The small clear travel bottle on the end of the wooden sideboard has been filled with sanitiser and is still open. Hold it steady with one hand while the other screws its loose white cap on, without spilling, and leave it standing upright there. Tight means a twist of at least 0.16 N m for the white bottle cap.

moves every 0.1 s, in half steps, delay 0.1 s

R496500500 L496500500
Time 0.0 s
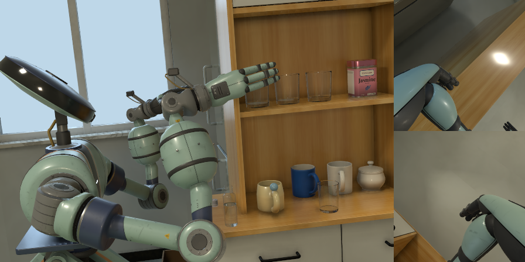C511 R534524545569493572568474432096t515488623i521606624m504606625r487607622e491605491 L480542655536492407413534464096t515512623i521394624m504394625r487393622e447636680

R496502500500498500500t500503501i500497501m500496500r500496500 L496500498502498502500t500497501i500503501m500504500r500504500
R494510502500496500500t500507501i500493501m500493500r500493500 L494502494506496506500t500493501i500507501m500507500r500507500
R492524504500492502500t500510501i500490501m500490500r500490500 L492506486514494512500t500490501i500510501m500510500r500510500
R490540506500488504500t500511500i500489500m500489500r500490500 L488512478522492518500t500489500i500511500m500511500r500511500
R488554506502486504500t500508500m500495500r500494500 L488518474526488522500t500489500i500510500m500511500r500511500
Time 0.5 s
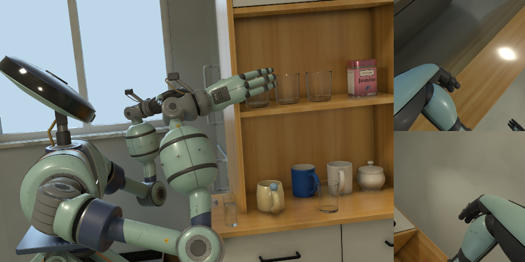C511 R533529546565494575572476435082t515498624i521595626m504596625r488596622e489611490 L480545653540503408412531463082t515502624i521405626m504404625r488404622e444633685

R486566508502482504500t500511501i500495501m500497500r500494500e468572480 L490520470528488524500t500489500i500510500m500511500r500511500
R486570508500482506500t500502500i500499500m500499500r500499500e464572476 L494522468528490524500t500489500i500510500m500511500r500511500
R486574506500480506500t500501500i500498500m500496500r500497500e456574472 L496524466530490524500t500494500i500505500m500506500r500505500
R484574508500480506500t500510500i500494500r500498500 L498526466530490524500t500496500i500504500m500505500r500505500
R484574508500482506500t500499500i500501500m500499500r500499500 L500528466530490524500t500501500i500500499m500501500r500504500
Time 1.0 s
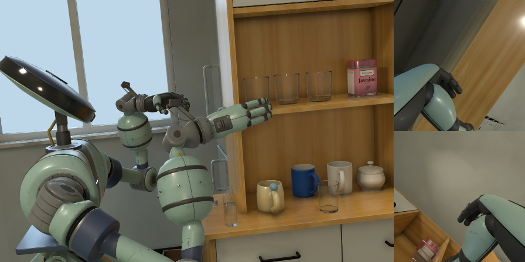C511 R530546548554496584582479447071t515504625i521590626m504592625r488591622e482624485 L479552645545532417411522461058t515489624i521417625m504417625r488416622e438622696

R484576508500482506500t500502500i500499500m500499500r500499500 L504532464530492524500t500491500i500506500m500503500
R484576508500482506500t500494500i500502500m500499500 L506536462530494524500t500499500i500501500r500501500e466432536
R484576506500482506500 L510538462530494526500t500498500i500502500m500501500r500501500e468424534
R484574508502482506500 L512542464528494526500t500488498i500508499m500505499
R484574508500482506500 L514544464528496524500t499500500i500501500m500501500e518440502
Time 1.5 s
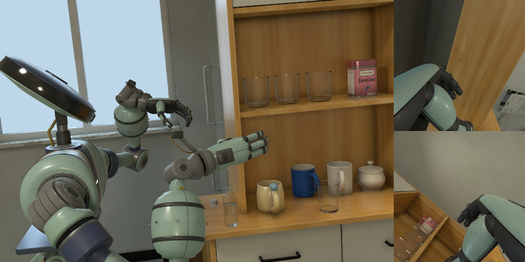C511 R526566551540498592591484461070t515505625i521589626m504590625r488590622e468641479 L482563636539563433409512459051t515486624i521420625m504420625r488420622e430603706

R486576508500482506500 L518548462530498524500t500502500e536446492
R486576508500482506500 L520552464532498524500e546452486
R484576510500482506500 L522558464532498522500e556460476
R484574512500482506500 L526562468532500522500t500501500
R484574514500482508500 L528568470532502522500e554478470
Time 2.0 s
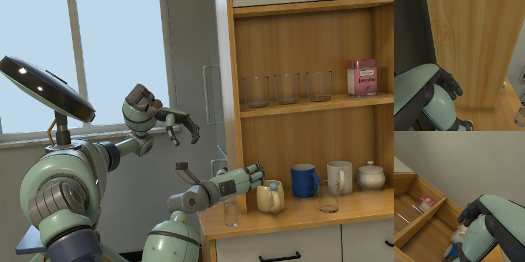C511 R521588554523499597597490477070t515504625i521589626m504590625r488590622e448652470 L488579627523587457409504459050t515486624i521421625m504421625r488420622e440587703

R486574514500482508500e462500468 L530574472532502522500e540472476
R484570514500482508500e468492466 L530576476532502518500e534470476
R482562514500484506500e476486470 L530580480532504516500e536474476
R486560516500486506500 L530584488532506516500e532482478
R488550516500486506500 L528578494530506514500e536498476
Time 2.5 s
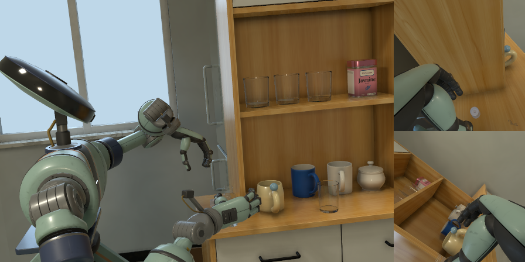C511 R517606558508500600600497492070t515504625i521589626m504590625r488590622e438651462 L496600623506599484407500463050t515486624i521421625m504421625r488420622e448578697

R490540514500488506500 L524572498526506510500
R490528512498492504500 L518558500520504506500
R492518508498494502500 L510538502512504502500
R494508504 L504518502506502500500
L498506500
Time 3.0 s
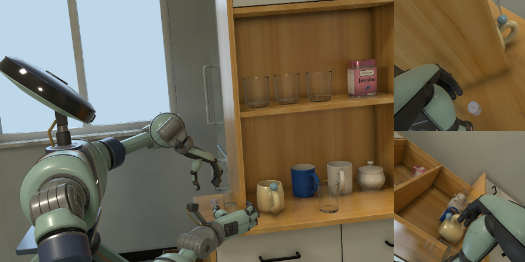C511 R515613560501500600600500499070t515504625i521589626m504590625r488590622e437649459 L501614624500600500406500466050t515486624i521421625m504421625r488420622e454581694

R496498502 L498498498500500500500
L496498498
hold
hold
hold
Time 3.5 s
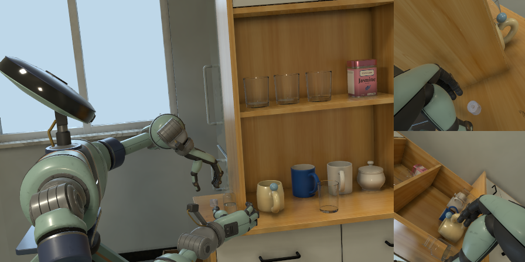C511 R515613560501500600600500499070t515504625i521589626m504590625r488590622e437649459 L501614624500600500406500466050t515486624i521421625m504421625r488420622e454581694

R494496500 L496496498
R492496500
L496496498
hold
hold
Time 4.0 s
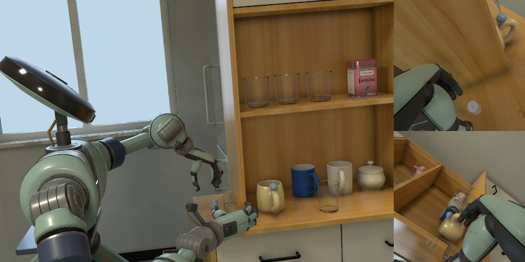C511 R515613560501500600600500499070t515504625i521589626m504590625r488590622e437649459 L500614624500600500406500466050t515486624i521421625m504421625r488420622e454581694

R498498508 L504506498t500498500i500502500m500502500r500502500
R498498514 L510516496t500495500i500505500m500505500r500505500
R498498524 L512530496r500505500
R498498530 L510540496t500499500i500501500m500501500r500504500
R498498536 L506542498t500492499i500504499m500502499
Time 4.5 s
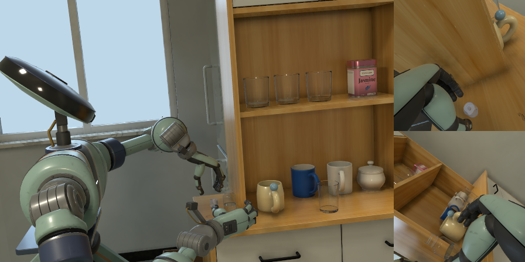C511 R515613565501500600600500499070t515504625i521589626m504590625r488590622e439653464 L503619623500600500406500466041t515482624i521425625m504425625r488425622e455584693

R498498536m500498500r500498500 L502538498500500500500t500499500i500501500m500501500
R498498536t500503500i500497500m500495500r500495500 L498530500t500501500i500499500m499500500r500501500
R496498532t500506500i500493500m500495500 L496518500t500494499i500504500m500503500r500505500
R496498528502500500500t500509500i500491500m500495500r500495500 L496508498500502500500t500500501i500501500m500501500r500501500
R496498522t500502500i500497500m500495500r500495500 Lt500496500i500504500m500504500r500504500
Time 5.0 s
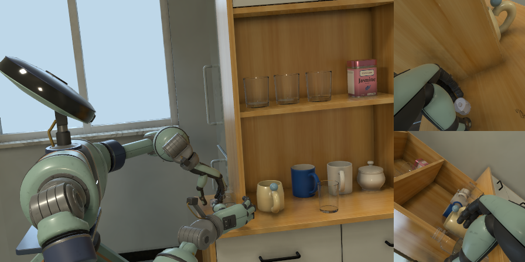C511 R515613573501500600600500499060t515509625i521583626m504584625r488585622e442658474 L504626623500600500406500467033t515476624i521429625m504428625r488429622e455588693

R498498516t500502500i500497500 Lt500497500i500504500m500504500r500505500
R498498510t500502500 L498498500500498500500m500505500
Rt500506499i500495499 Lt500496500i500504500m500505500r500505500
Rt500499500i500499500 Li500504500m500504500r500503500
Rt500501500 Lt500497500i500504500m500504500
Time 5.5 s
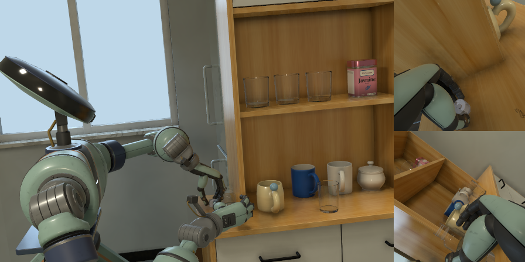C511 R515613576501499600600500499051t515514624i521579625m504581625r488581622e443659477 L504626623500600500406500466024t515473624i521434625m504434625r488435622e455588693

Rt500499500i500502500 Lt500497500m500503500
Rt500502500i500498500m500498500r500498500 L496494498t501491498i500504499m500502499r500503500
Rt500505500i500495500m500495500r500495500 L496480498500496498500t501484495i500508497m500503498
R496498502498498500500i500495500m500495500 L498462496500492498500t501482494i500509497m500504498e514482488
Rt500505500i500494500m500495500r500495500 L500436490500488498500t501482495i499511497m500506499e520450480
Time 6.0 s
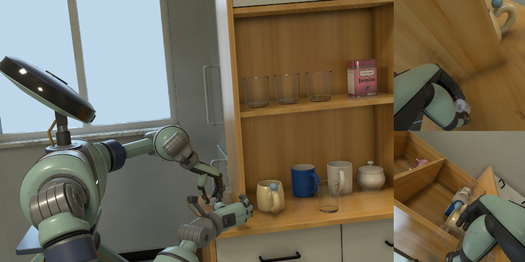C511 R515613576501500600600500499045t515516625i521576626m504577625r488577622e443659477 L504623623500600500407500464019t515469623i521435625m504435625r488439622e456586692

R496498500t500505500i500494500m500495500r500495500 L502412480500482496500i499512497m501507498r500502500e526418468
Ri500494500m500495500r500495500 L504402464500478494500t502484495e530394452
Rt500505500i500494500m500495500r500495500 L506400448498478494500t502485495e530386434
Rt500505500i500494500m500495500r500495500 L510412430498478496500t502487496i499510497m500505498e527382418
R496500500500500498500t500501500i500499500m500495500r500495500 L511426418500478496500e525388402
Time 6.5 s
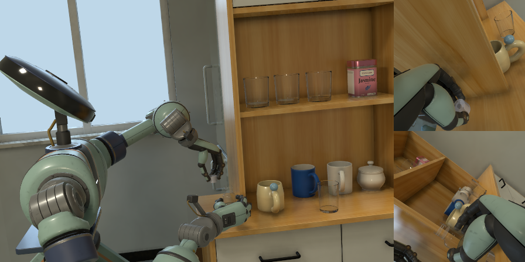C511 R515613576500500600600500500034t515521625i521569626m504570625r488571622e443658476 L505602614504600500414503449019t515470624i521435625m504436625r488440622e460565683

Rm500498500r500495500 L515444408500476494500t502486496e521396386
R496500500500500498500t501516496i500491497m500497498r500494500 L517462400500478494500i500509497e515408376
R498500500500500496500t502531491i499483495m500494498r500497499 L517480400498480494500t501487496e507422372
R498500500500500496500t503540484i499478492m500491496r500494498 L515492406498480494500t501488497e511450378
R496500500500500496500t503538486m500491497r500494498 L511504420498482494500e521484396
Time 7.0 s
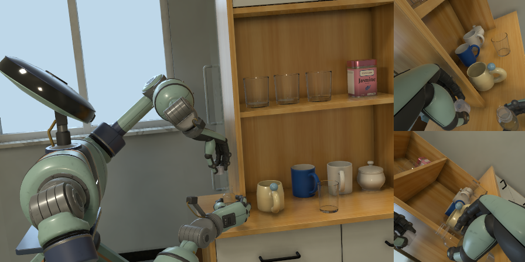C511 R515613576500500600600497500029t516523624i521568625m504568625r487567622e443658476 L511592587508600501427507432019t515470624i521435625m504436625r488440622e463533648

R496502502500500496500i500477492m500490496 L510512432498486496500
R498502502500500496500t502536486 L508512454500490498500t501487496i499508498
L504510470500494498500
R498500500500500498500t500537485
hold
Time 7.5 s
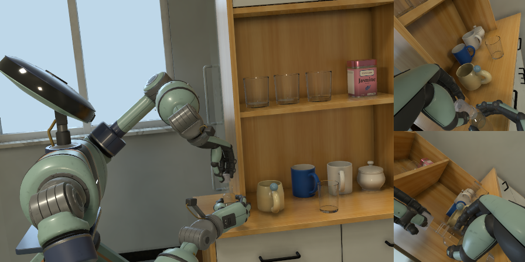C511 R515613576500500600600494500028t517524624i522568625m504567625r487566622e442658476 L513594576510599501434508426019t515470624i521435625m504436625r488440622e466534634

hold
hold
hold
hold
L498500500
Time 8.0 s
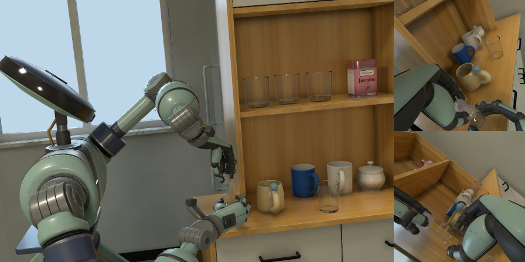C511 R515613576500500600600494500028t517524624i522568625m504567625r487566622e442658476 L513594576511599501433508426019t515470624i521435625m504436625r488440622e466534634

L502504500500500502500
Rt499536486i498477492m501491497 L504508500t501488497m500504499
L504510500500498502500
L500508500
L500506500
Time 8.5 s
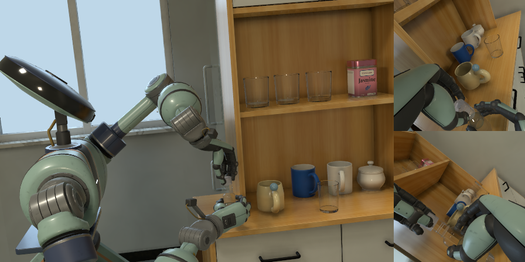C511 R515613576500500600600494500028t517524624i521568625m504567625r487566622e442658476 L514596576509600501434507425019t515470624i521435625m503436625r488440622e468535634

L500504500
Rt498536486r501494498 L504504500500502502500t501489497
L504504500500502508500
L502504500498500512500i500508498
L500506500498500514500t501490497
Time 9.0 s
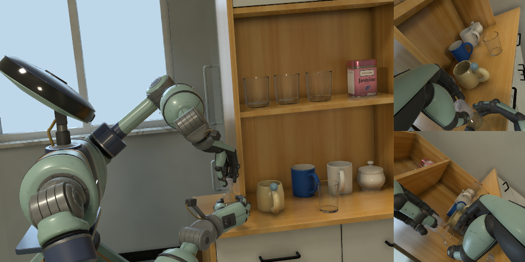C511 R515613576500500600600494500028t517524624i521568625m504567625r488566622e442658476 L515598576504600501433504426019t515470624i521435625m503436625r488440622e469537634

L498510500498500512500
L498512500500500508500
L498510500
L498506500
hold
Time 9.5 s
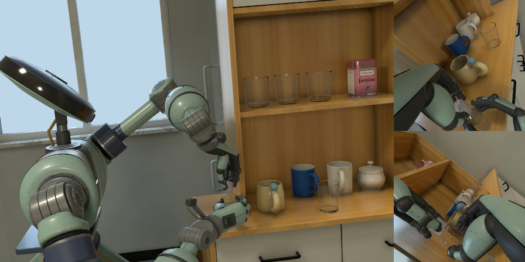C511 R515613576500500600600494500028t517524624i521568625m504567625r488566622e442658476 L515600576498600501433499426019t515470624i521436625m503436625r488440622e470539634

Rt497536486
hold
hold
L498502500500514500500
L498502500500532500500
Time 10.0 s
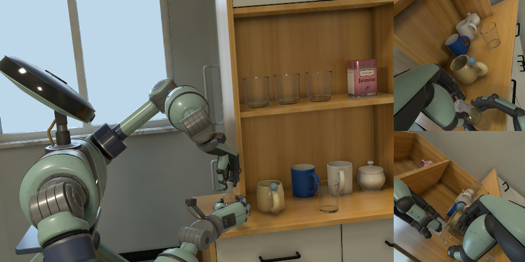C511 R515613576500500600600494500028t516524624i521568625m504567625r488566622e442658476 L515600576498600501431499428019t515471624i521436625m503437625r488440622e470539635

L498502500498562500500e500512552
L498502500498588502500
L498502500498606502500
L498504500498612502500t500488497i499507498m501503499e499554602
L498504500498610502500
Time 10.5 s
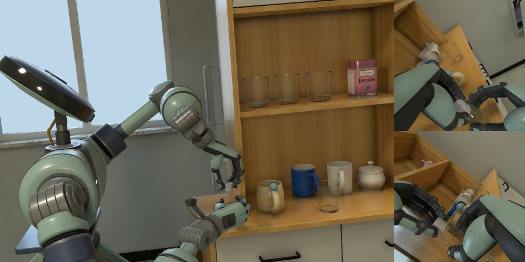C511 R515613576500500600600494500028t516524624i521568625m504567625r488566622e442658476 L515600576498600501400498496019t516471624i521436625m504437625r488440622e468543655

L498504500498602502500
L498504500496596502500e504568562
L500504500496590502500
Rt496536486 L500504500498584502500t500490497i500505498m500502499
L500504500498568500500t500497500i500502500m500501500
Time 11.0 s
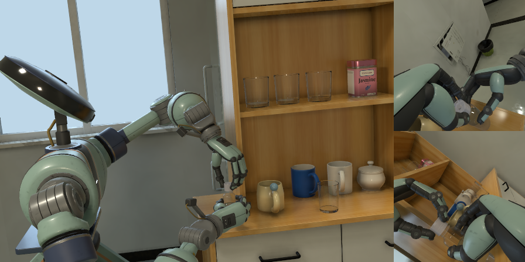C511 R515613576500500600600494500028t516524624i521568625m504567625r488566622e442658476 L515600576498600501430498572020t515471624i521436625m504437625r488440622e468557670

L498504498498546500500t500501500i500499500m500499500
L498504498498512500500r500499500
L498504500500476500500i500499500m500498500r500498500
L498500500502446500500t500500499i500498500m500498500e496468484
L498498498502426498500t500501500i500497500m500497500r500497500
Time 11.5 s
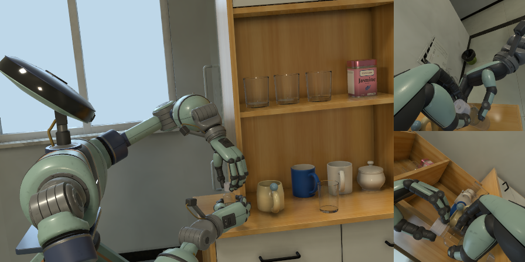C511 R515613576500500600600494500028t516524624i521568625m504567625r488566622e442658476 L515601577498600501430498571024t515474624i521435625m504435625r488439622e467557670

L498496498502416498500t500501500m500498500
R498502500 L498496498500408498500i500499500
L498498498500404498500e511452428
L498498498502396498500m500499500r500499500
L498496498502388498500r500497500
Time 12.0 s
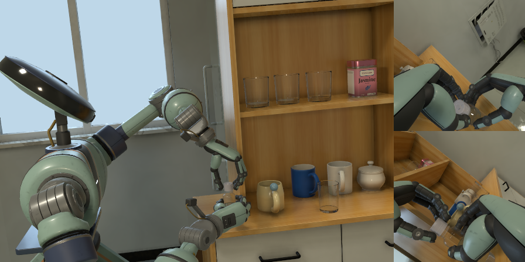C511 R515613576500500600600494500028t515524624i521568625m504567625r488566622e442658476 L515601577498600500400498507027t515475624i521433625m504433625r488437622e467546660

L498498498502388498500i500499500r500495500e519478390
L498498500502398498500t500498500i500501500m500501500r500501500
L496498500502424498500t500495500i500504500m500504500r500502500
L496500500500454500500i500504500
L498500500500492500500t500499500i500501500m500500501
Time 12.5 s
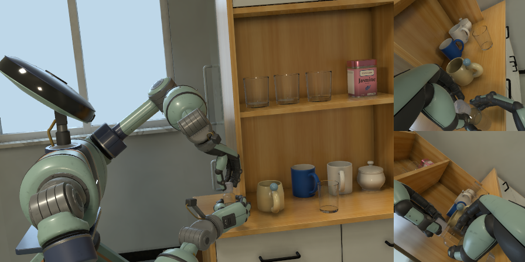C511 R515613576500499600600494500028t515524624i521568625m504567625r488566622e442658476 L515600576499600500430499428022t515472624i521435625m504435625r488436622e470538635

L498500500500530502500t501492498i500503499m500500499r500502500e504510520
L498502500498566502500t502484495i500507498m500503499
L498502500498592502500t502478493i500511497m500505498
L498500502498608500500t501482494i499509497e497540602
L498500502498612500500t500481494i499510497
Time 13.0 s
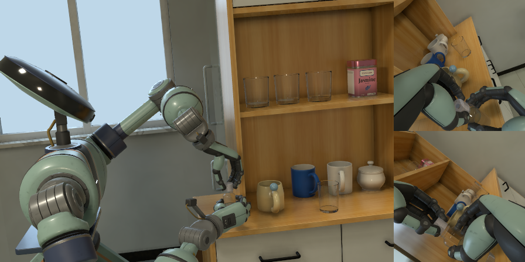C511 R515613576500500600600494500028t516524624i521568625m504567625r488566622e442658476 L515601576498600501405498470019t517469624i521436625m504435625r488438622e469540645

L500502500498610502500m501505498
L500502500498602502500e503568578
L500502502496594502500t500482494
L500502500496590502500
L500502500498580502500t499488496i500506498m500503499
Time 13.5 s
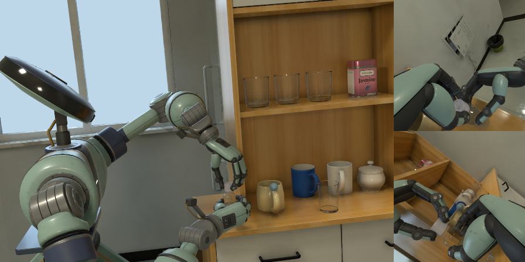C511 R515613576501500600600494499028t516524624i521568625m504567625r488566622e442658476 L514601576498600501423498564019t517469624i521436625m504435624r488438622e467555669

L502502500498564500500t500497500i500501500m500501500
L500502498498538500500t500501500i500499500m500499500e514534500
L500502498498504500500r500499500
L500502500500470500500i500499500m500498500r500498500
L498500500502442500500t499499499i500498500m500498500
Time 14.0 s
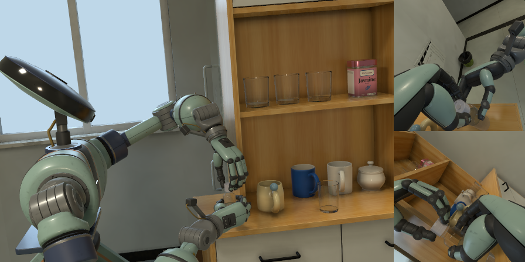C511 R515613576500500600600494500028t516524624i521568625m504567625r488566622e442658476 L515601577498600501437499578023t517473624i521435625m504434624r488437622e468559671

L498498498502424500500r500498500
L498498498500414498500e502450454
L498498498500410498500
L498496498502404498500i500501500
L498496498502396498500t501498500e515458406
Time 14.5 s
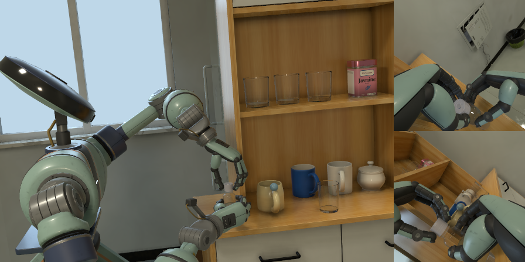C511 R515613576500500600600494500028t515524624i521568625m504567625r488566622e442658476 L515601577498600500401498513025t516473624i521433625m504433624r488435622e467545660

Rt495535486m500491497 L498498498502390498500
L498498498502390498500t502498500e519478390
L498498498502400498500t500501501i500500501m500501501r500501500
L496498498502424500500i500503501m500503501
L496500498502452500500t499502500
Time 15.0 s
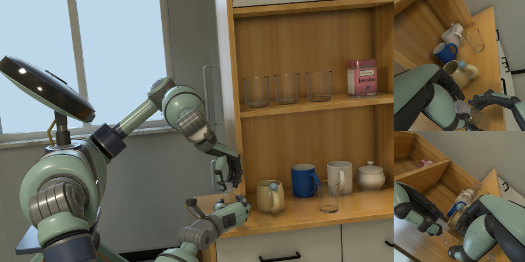C511 R515613576500499600600494500028t515524624i521568625m504567625r488566622e442658476 L515601576499600500427499432025t516474625i521434626m504434625r488436622e469538636

Lt499492498i500504499m500501499
L496500502500494500500t500483495i500507497m500503498r500503500
L496500500t501478494i500510496m500504498
Lt502482495r500503500
L498498500500506500500m500506498
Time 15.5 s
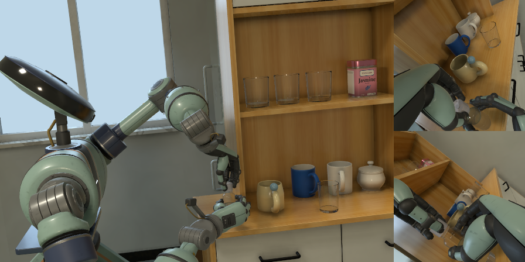C511 R515613576500499600600494500029t515524624i521567625m504567625r488566622e442658476 L515601576499600500433499425019t516469624i522436625m504435625r488439622e470538634

L498498498500518500500t501483495i499511497
L498500498500540502500e502508528
L498500498498570502500
L498500500498594502500t500485495m501505498
L498500502498606502500i499510497e499542602
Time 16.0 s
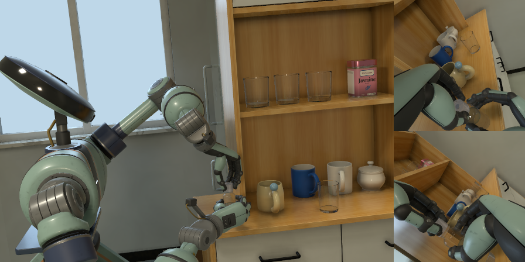C511 R515613576500499600600494500029t515524624i520568625m504567625r488566622e442658476 L515601576498600501410499456019t516470624i521436625m504435625r488439622e469538640

L498500502498610502500t500486496i499509497m501504499
L498502500496606502500t500486496i499508497e501564592
L500502500496600502500
L500502500498594502500t500486496
L500502498498586500500m500503499
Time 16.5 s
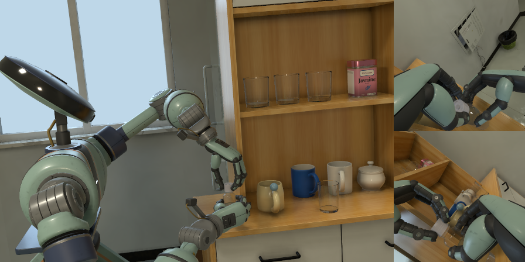C511 R515613576500500600600494499029t515524624i520568625m504567625r488566622e442658476 L514601576498600501415498553019t516471624i521437625m504436625r488439622e467552667

L500502498496578502500t500491498i500504499m500502500e516560520
L500502498498562502500t500498500i500501500m500501500
L500502498498534502500t499500500i500499500m500499500r500499500
L500502498498500502500t499500500m500498500
L498500498500466500500t499500499i500498500r500498500
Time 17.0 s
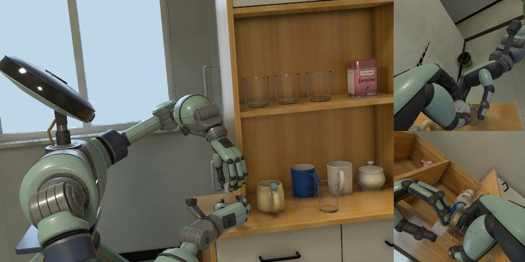C511 R515613576500499600600495499029t515524624i520568625m504567625r488566622e442658476 L515601576499600500443499582023t517473625i521436625m504435625r488439622e468560671

L498500498502438500500m500498500r500498500
Rt497536486r501493497 L498500498502422500500t499500499i500498500m500498500r500498500
L498498498500414498500i500499500e502450452
L498498498500410498500r500499500
Rr501494498 L498496498502404498500
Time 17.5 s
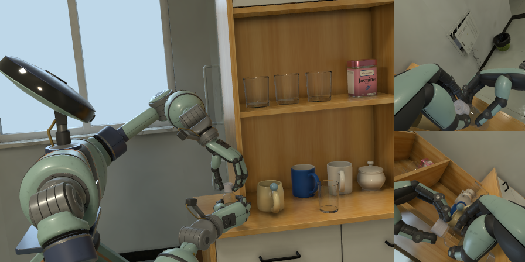C511 R515613576500499600600494500029t515524624i521568625m504567625r488566621e442658476 L515601576498600500404498529026t515475624i521434625m504433625r488436622e466547663

L498496498502394500500e515458402
L498498498502390498500
L498498498502390498500
L498498500502402498500t500499501i500501501m500502501e517494402
L496498500502428500500t500497501i500503501m500504501
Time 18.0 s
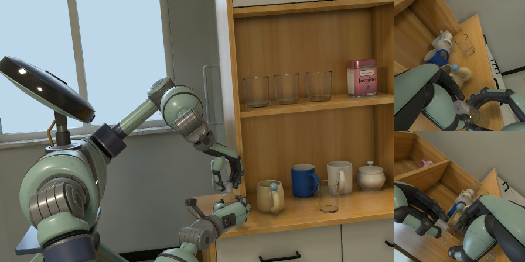C511 R515613576500499600600494500029t515524624i521568625m504567625r488567621e442658476 L515601576499600500420499440026t515474624i521434625m504433625r488436622e468537638

L496498500502464500500t500496500m500504500
L496500500500500500500t500498499i500501499m500501499r500502500
L498502500500536502500t500494498i500503498m500502498r500504500
L498500500500572502500t500490497i500505498m500503498
L498500500498596502500t501486496i500508497m500505498r500502500e501526588
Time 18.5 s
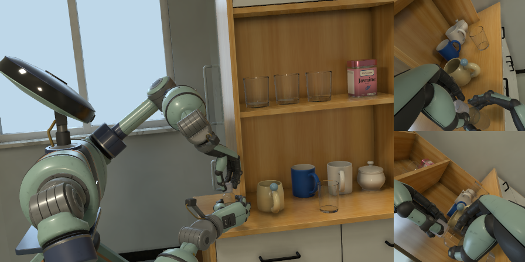C511 R515613576500499600600494500029t515524624i521567625m504567625r488567621e442658476 L515601576498600501414499448020t516471624i521436625m504435625r488439622e468538640

L498500500498610502500i500508498
L498500502498612502500t500485496i499509498m500505499
L498500500496606502500t500482494i499509497m501506498e501566592
L500500500496600502500t500481494i499510497
L500500500498592500500m501507498
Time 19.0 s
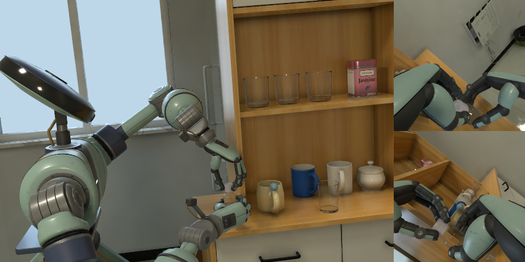C511 R515613576500499600600494500028t515524624i521568625m504567625r488567621e442658476 L514601576498600501405498531018t517470624i521438625m504436625r488440622e467546661

L500500500498588500500t499481494m500506498r500501500
L500500500496578502500t499489497i500505499m500503499e516562522
L500502500496560502500t500499500i500501500m500500499r500499500
L500502500498532500500t500500499i500499500m500499500
L500502498500496500500t499500500m500498500r500498500
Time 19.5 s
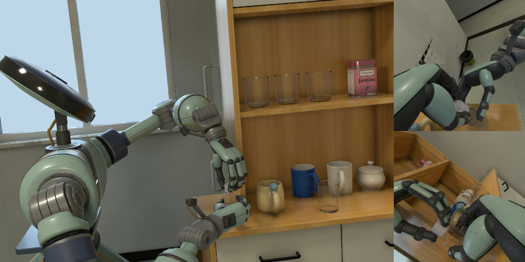C511 R515613576501499600600495499028t515524624i520568625m504568625r488567621e442658476 L515601576499600500445499584020t518472624i521438625m504436624r488440622e468560671

Rt498535486r500495498 L500500498500462500500t499500500i500498500r500498500
L500498498500436500500t499500500m500498500r500498500
L498498500502422500500i500498500r500498500e498454466
L498498500502414498500t499499499m500499500
L498498498502410498500
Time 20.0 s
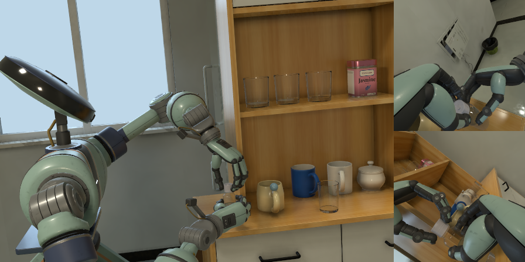C511 R515613576500499600600494500028t515524624i521568625m504568625r488567621e442658476 L515601576498600501409498542025t517474624i521435625m504434625r488437622e466549665

L498498498502404498500t500498499e513456420
L500498498502394498500
L498498498502388498500e515464390
L498498498502392498500
L496496500502406498500t499503501i500501501m500502501
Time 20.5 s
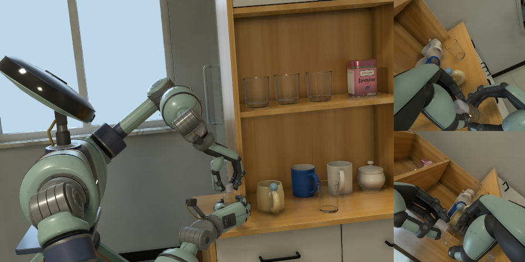C511 R515613576500499600600494500029t515524624i521568625m504568625r488567621e442658476 L515601576498600500412499453024t516473623i521435625m504433625r488437622e468537642

L496498500502430500500t499500500i500499500m500499500
L496500500502458500500t500491499i500505499m500502500
L496500500500482500500t501481495i499509497m500504498r500501500
Lt501480494i499511497m500506498
Lt501482494i499513496m501507498r500502500
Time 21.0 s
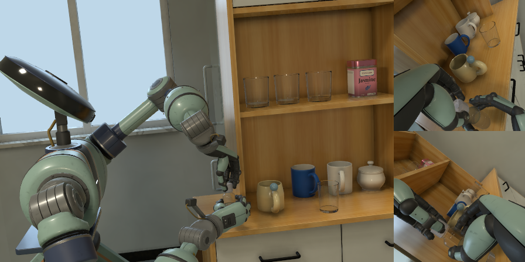C511 R515613576500499600600494500029t515524624i521567625m504567625r488567621e442658476 L515601576498600500434499425019t516469623i521436625m504434625r488437622e469537633

Lm501508498r500503500
hold
L498500498500502500500
L498500498500510500500
L500500498500524500500e504508514
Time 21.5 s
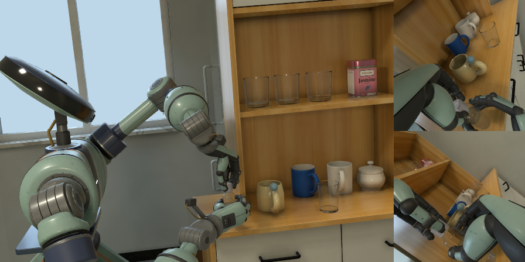C511 R515613576500499600600494500029t515524624i521567625m504567625r488567621e442658476 L515601576499600501431500427018t516469623i521437625m504435625r488440622e469537633

R498502500498500500500 L500500500498544500500
L498500500498562502500
L498500500498578502500
L500500500498588502500e501532582
L498500500498584500500
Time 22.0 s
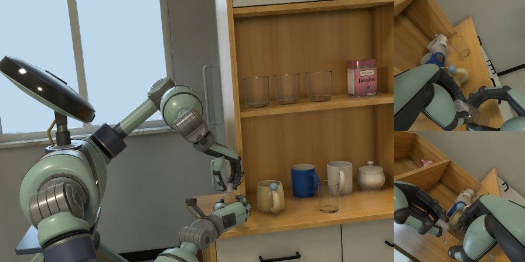C511 R515613576500500600600494500028t515524624i521568625m504568625r488567621e442658476 L515601576498600501405498469018t516469623i521437625m504435625r488440622e468538644

R496502502t499535487r500496499 L498500500498572500500
L500500500498560500500
L500500500498550502500
L500500500498544502500
L500500500498542502500t499480493i500510497m500504498e506532526
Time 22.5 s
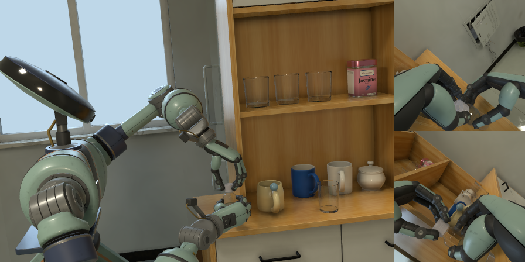C511 R515613576501500600600494499028t515524624i520568626m504568625r488567621e442658476 L515601576498600501405498530018t518470624i521438625m504437625r488440622e467547663

L500500500498542500500
L500500498500542500500t496480493
L500500498500534500500
L500500498498522502500
L500500500498516502500t494481493
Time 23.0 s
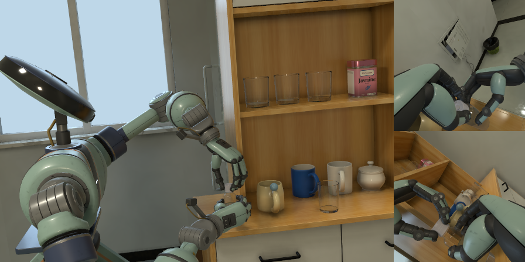C511 R515613576501500600600494499028t516524624i520568626m504568625r488567621e442658476 L515601576499600501418499557017t520469623i521438625m504436624r488440622e466551668

L500500500500514502500
L502500500500514500500
L502500500498514500500
L500500500498514502500t493482494m501505499
L500500500500514502500
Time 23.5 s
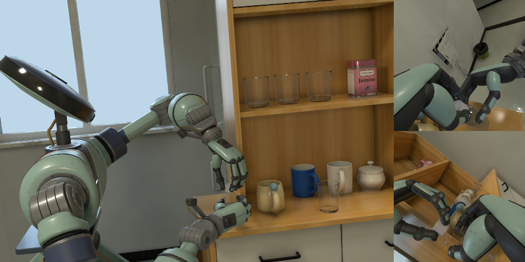C511 R515613576501500600600494499028t516524624i520568626m504568625r488567621e442658476 L515601576499600500426499568016t520469623i521438625m504436624r488440622e467554670

L500500498500514500500
L502502498500514500500t491483494m501505498
L502502500500514502500
R498498500500500500500 L498500500500500500500
Rt497534487i500475491m500489496 Li500505498m501507497
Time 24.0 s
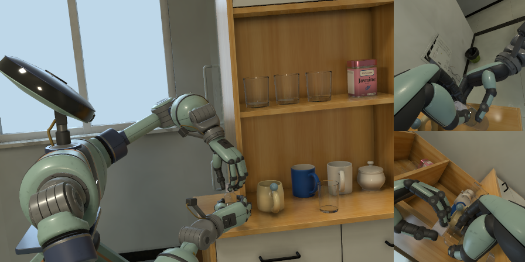C511 R515613576501500600600495499028t516525624i520569626m504568625r488567621e442658476 L515601576499600500435499576015t518468623i521441624m504436625r488440622e467557670

hold
hold
hold
L498500500500500500500
hold
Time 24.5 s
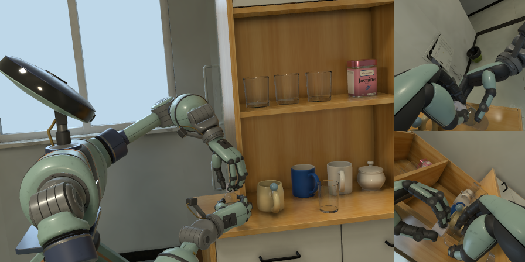C511 R516613576501500600600495499028t516525624i522569626m504568625r488567621e442659476 L514601576500600500433500575014t517467623i522441624m504434625r488440622e467557671

hold
hold
hold
Lt496492497i500502499m500505498
Lt500499500i500500501m500501500
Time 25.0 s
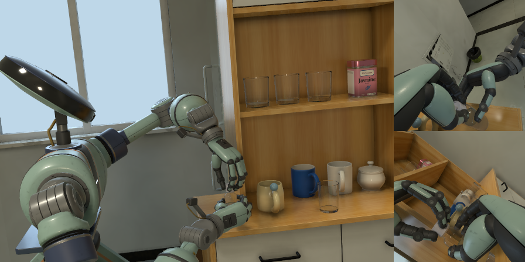C511 R516613576501500600600495499029t516525624i522568626m504568625r488567621e442659476 L514601576500600500434500575014t517467623i522441624m504434625r488440622e467557671

Lt500501500i500499500m500499500r500499500
hold
Lt498500500i500499500m500499500r500498500
Lt498501500i500498500m500498500r500498500
Lt498505500i500494500m500495500r500494500
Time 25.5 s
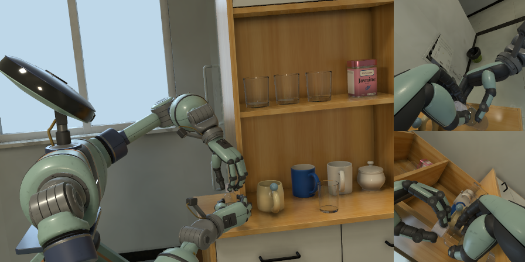C511 R516613576501500600600495499029t515524624i522568626m504568625r488567621e442658476 L514601576500600500434500575018t519469623i522440624m504433625r488439622e467557671

Lt496508500i500490501m500495500r500491500
Lt496509500i499491501m500497500r500490500
Lt496508501r500494500
Lt499503501
Lt500500501
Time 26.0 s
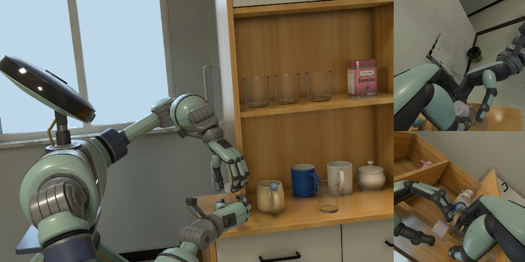C511 R515613575501500600600495499029t514524625i522567625m504568625r488567621e442658476 L515601576500600500433500574037t514480624i521429625m504428625r488428622e467557671

L498498500500486500500t501498500i500499500
L498498502500464500500
L498498502500440500500
L498498502500424500500
L498498502502420498500e506458448
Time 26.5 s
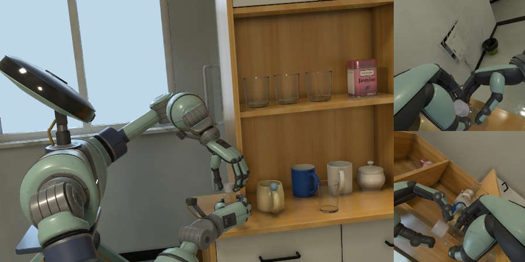C511 R515613576501500600600495499029t514524625i522567625m504568625r488567621e442658476 L515601576499600500414499551035t515478624i521428625m504428625r488428622e467553669

L498498502502432498500
L498496500500452498500
L500498500500476500500
hold
L498500500500500500500
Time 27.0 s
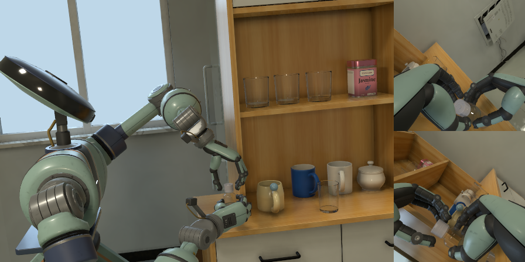C511 R515613575501500600600495499029t514524625i522567625m504568625r488567621e442658476 L515601577499600501400499509035t515478624i521428625m504428625r488428622e467544659

hold
Lt500498500i500501500m500503500r500503500
Rt500536486m501490497 L496498500t500495500i500504500m500505500r500505500
Li500508500m500505500r500505500
Lt500496500i500503500m500505500r500505500
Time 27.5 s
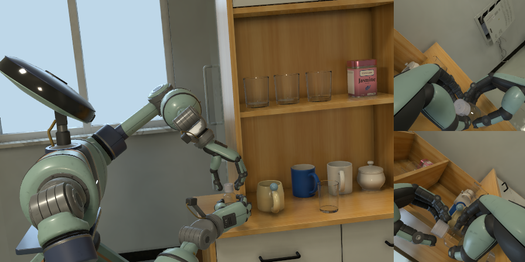C511 R515613575501500600600495499029t515524625i522567625m504568625r488567621e442658476 L515601577499600501400499510030t515476624i521431625m504432625r488431622e467544659

Lt500496500i500504500m500504500r500504500
Lt500496500i500499500
Lt500496499i500502500r500504500
Lt501488496i500506498m500503498
Lt502480493i500512496m500506497
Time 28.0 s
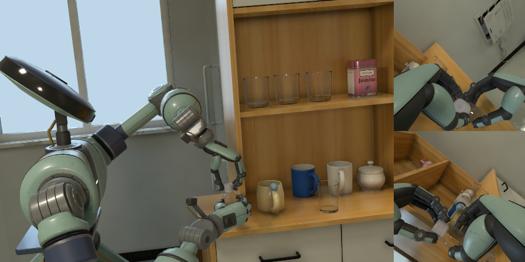C511 R515613575501500600600495499029t515524625i522567625m504568625r488567621e442658476 L515601577499600501401499510022t515472624i521434625m504436626r488437622e467544659

Lt502480493i499512496
Lt501480494i499512497m500506498r500501500
Lt501481494
Lr500501500
Lt501482494
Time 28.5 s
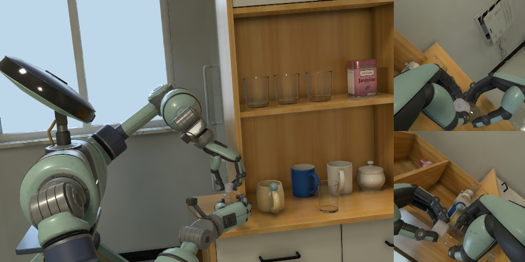C511 R516613575501500600600495499029t515524625i522567625m504568625r488567621e442659476 L515601577499600501400499510019t516470624i521435625m504436625r488439622e467544659

Lt500490497i500508498m500504499
Lt500488497
L496498498500504500500i500509498
Rt501536486m500490496 L496498498500510500500t500487496
L496500500500520500500
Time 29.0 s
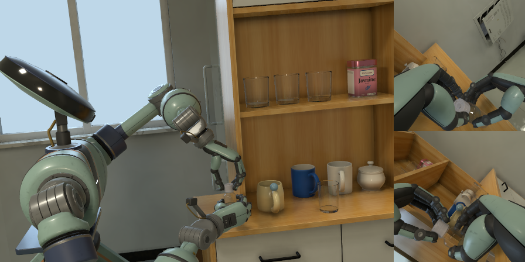C511 R515613575501500600600495499029t515524625i522567625m504568625r488567621e442659476 L515601576500600501401499513020t516470624i521435625m503437625r488440622e467544659

L496500500500526500500
L496500500500530500500t500486496i499510497m501504498
L496500500500534502500t500484495i499511496m501505498e506526518
L496500498500536502500t499482494i499512496
L498498500498534500500t498481493i499513495m501505498
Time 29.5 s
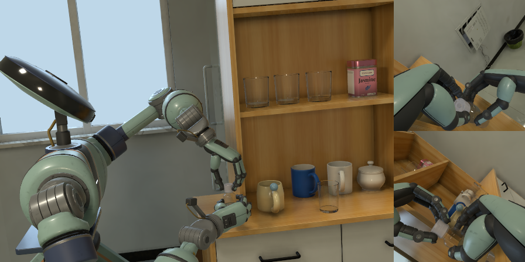C511 R515613575501500600600495499028t515523625i522567625m504567625r488567621e442658476 L514601577500600501408499539019t518470624i521435625m504437625r488440622e466548665

L498500500498534500500i500513496
L498500500500532502500
L496498498500524502500t495482494
L496498498500516500500
L496498498500512500500
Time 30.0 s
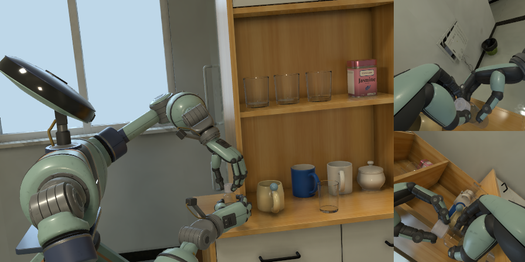C511 R516613575501500600600495498028t515523625i522567625m504567625r488567621e442659476 L515601577500600501420499560018t519469624i521434625m504438624r488440622e466553669

L496500498500512500500
R498498500500500500500t502537486m500491497 L498500500500500500500t493482494
hold
hold
L496500500500500500500t492482494
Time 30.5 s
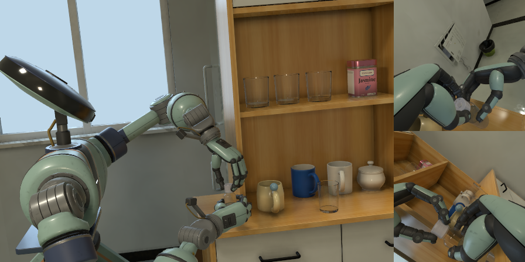C511 R516613575502500600600495498029t515523625i522567625m504567625r488567621e442659476 L515601577500600501421499561018t519469624i521434625m504438624r488440622e466554669

hold
Lt495485495i499512497m500504499
L496500500500500500500t497494498i500505499m500502500
Rt502532489i498481494m500493498r500497500 L496498500500498500500t501500500i501500500m500500499
Rt500514497i499492498m500497499r500499500 L498498500500496500500t500501500i501500500m501500500r500499500
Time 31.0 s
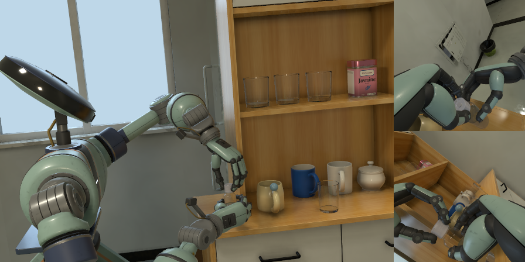C511 R516613575502500600600495498029t515523625i522567625m504567625r488567621e442659477 L515601577500600500420500560019t519469624i521433625m504437625r488440622e466553670

R498496500t500499500i501500500m500500499r500500499 L498498500500496500500t499501500i500500499m500499500r500498500
Ri501500500m500501500r500500499 Lt499501500i499500500m500499500
R496496500500500502500i501501500r500501500 L496496500t499502500i499498500m500497500r500497500
Rt500501500i500501500r500502500 L496490500500502500500t498507500i500493500m500492500r500493500
R496496502500500502500t500499500i500502500m500502500r500503500 L494480500500506500500t497511500i500491500m500490500r500490500
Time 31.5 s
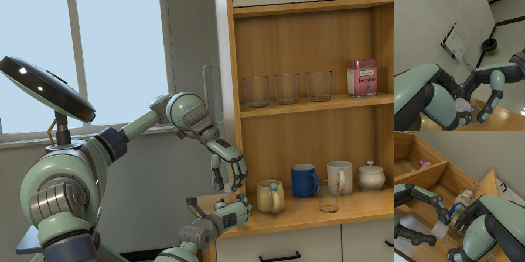C511 R516613575502500600600496498034t515520625i522569625m504569625r487569621e442659476 L515601577500600501419499558027t519473624i521430625m504433625r488436622e466553669

Rt500495499i500506500m500507500r500506500 L490466502500506500500t497509500i500493500r500489500
R496498500t501493499i499510500m500511500r500509501 L482454504t497501500i500501500m500499500r500495500
R496500490500500498500t501492499i499511500m500512500r500512501 L472450510496500492500t498501500i499500500m500498500r500496500
R496500476500500496500t500492500i499511500m500511500r500512501 L460454514494500482500t499504500i500496500m500495500r500494500
R496498460t500492500i500511500m500511500r500512500 L452460518490500478500t500509500i500491500m500491500r500491500e466494540
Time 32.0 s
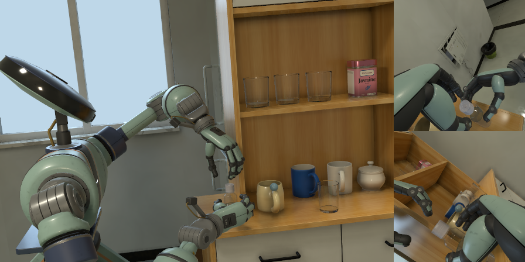C511 R516613573502500600600495498055t515511624i521581626m504582625r487582622e441658474 L510590579506600498421506560042t515481624i521424625m504425625r488424622e461550673

R496494446t500493500i500509500m500509500r500509500 L446466520490500476500t500510500i500491500m500491500r500491500
R496488438494500500500i500504500m500505500r500505500 L444474522490500476500
R496482436486500500500m500501500r500501500 L444480522490502478500i500498500
R496476436476500500500 L446484522490500480500
R496472440470500500500 L450486520492500480500
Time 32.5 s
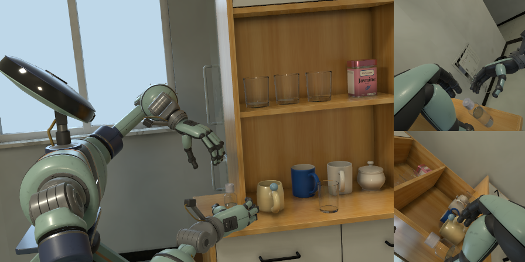C511 R515610557502509600600495498070t515505624i521589626m504590625r487590622e439644455 L497584584526596489424528559060t515491624i521416625m504416625r488416622e450549686

R496466444468500500500 L460490514494500484500
R496462450470500500500 L472494510496500490500
R498468460476500500500 L484498504
R496476474482500500500
R496486486
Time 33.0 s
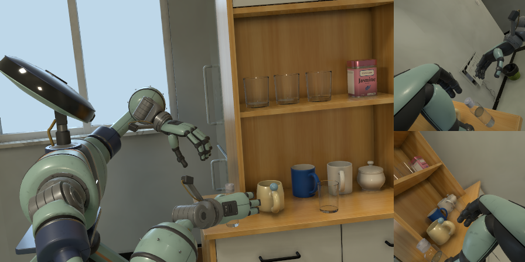C511 R515603546502533594600495500070t515504624i521589626m504590625r487590622e441624442 L491583587534593486427536558060t515491624i521416625m504416625r488416622e446551690

L498498500
hold
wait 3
R498500498
hold
R498500498
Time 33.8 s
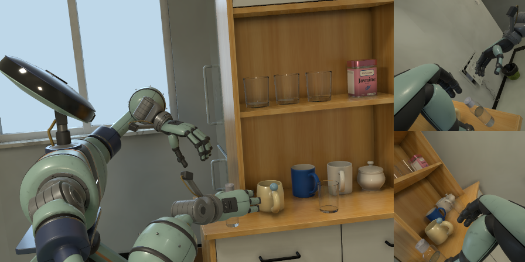C511 R515603545502534594600495500070t515504624i521589626m504590625r487590622e441624441 L492583587534593486427536558060t515491624i521416625m504416625r488416622e445551690

hold
hold
hold
hold
hold
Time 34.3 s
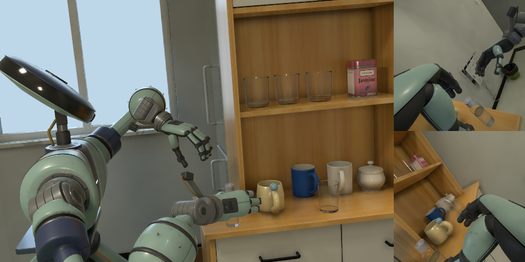C511 R515603545502534594600495500070t515504624i521589626m504590625r487590622e441624441 L492583587534593486427536558060t515491624i521416625m504416625r488416622e445551690

hold
hold
hold
hold
hold
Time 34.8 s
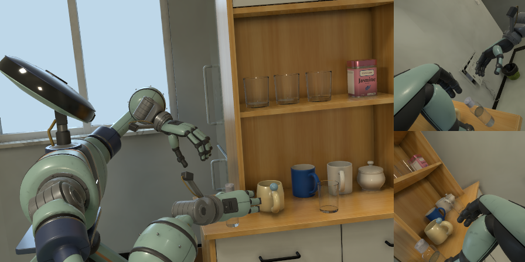C511 R515603545502534594600495500070t515504624i521589626m504590625r487590622e441624441 L492583587534593486427535558060t515491624i521416625m504416625r488416622e446551690

done
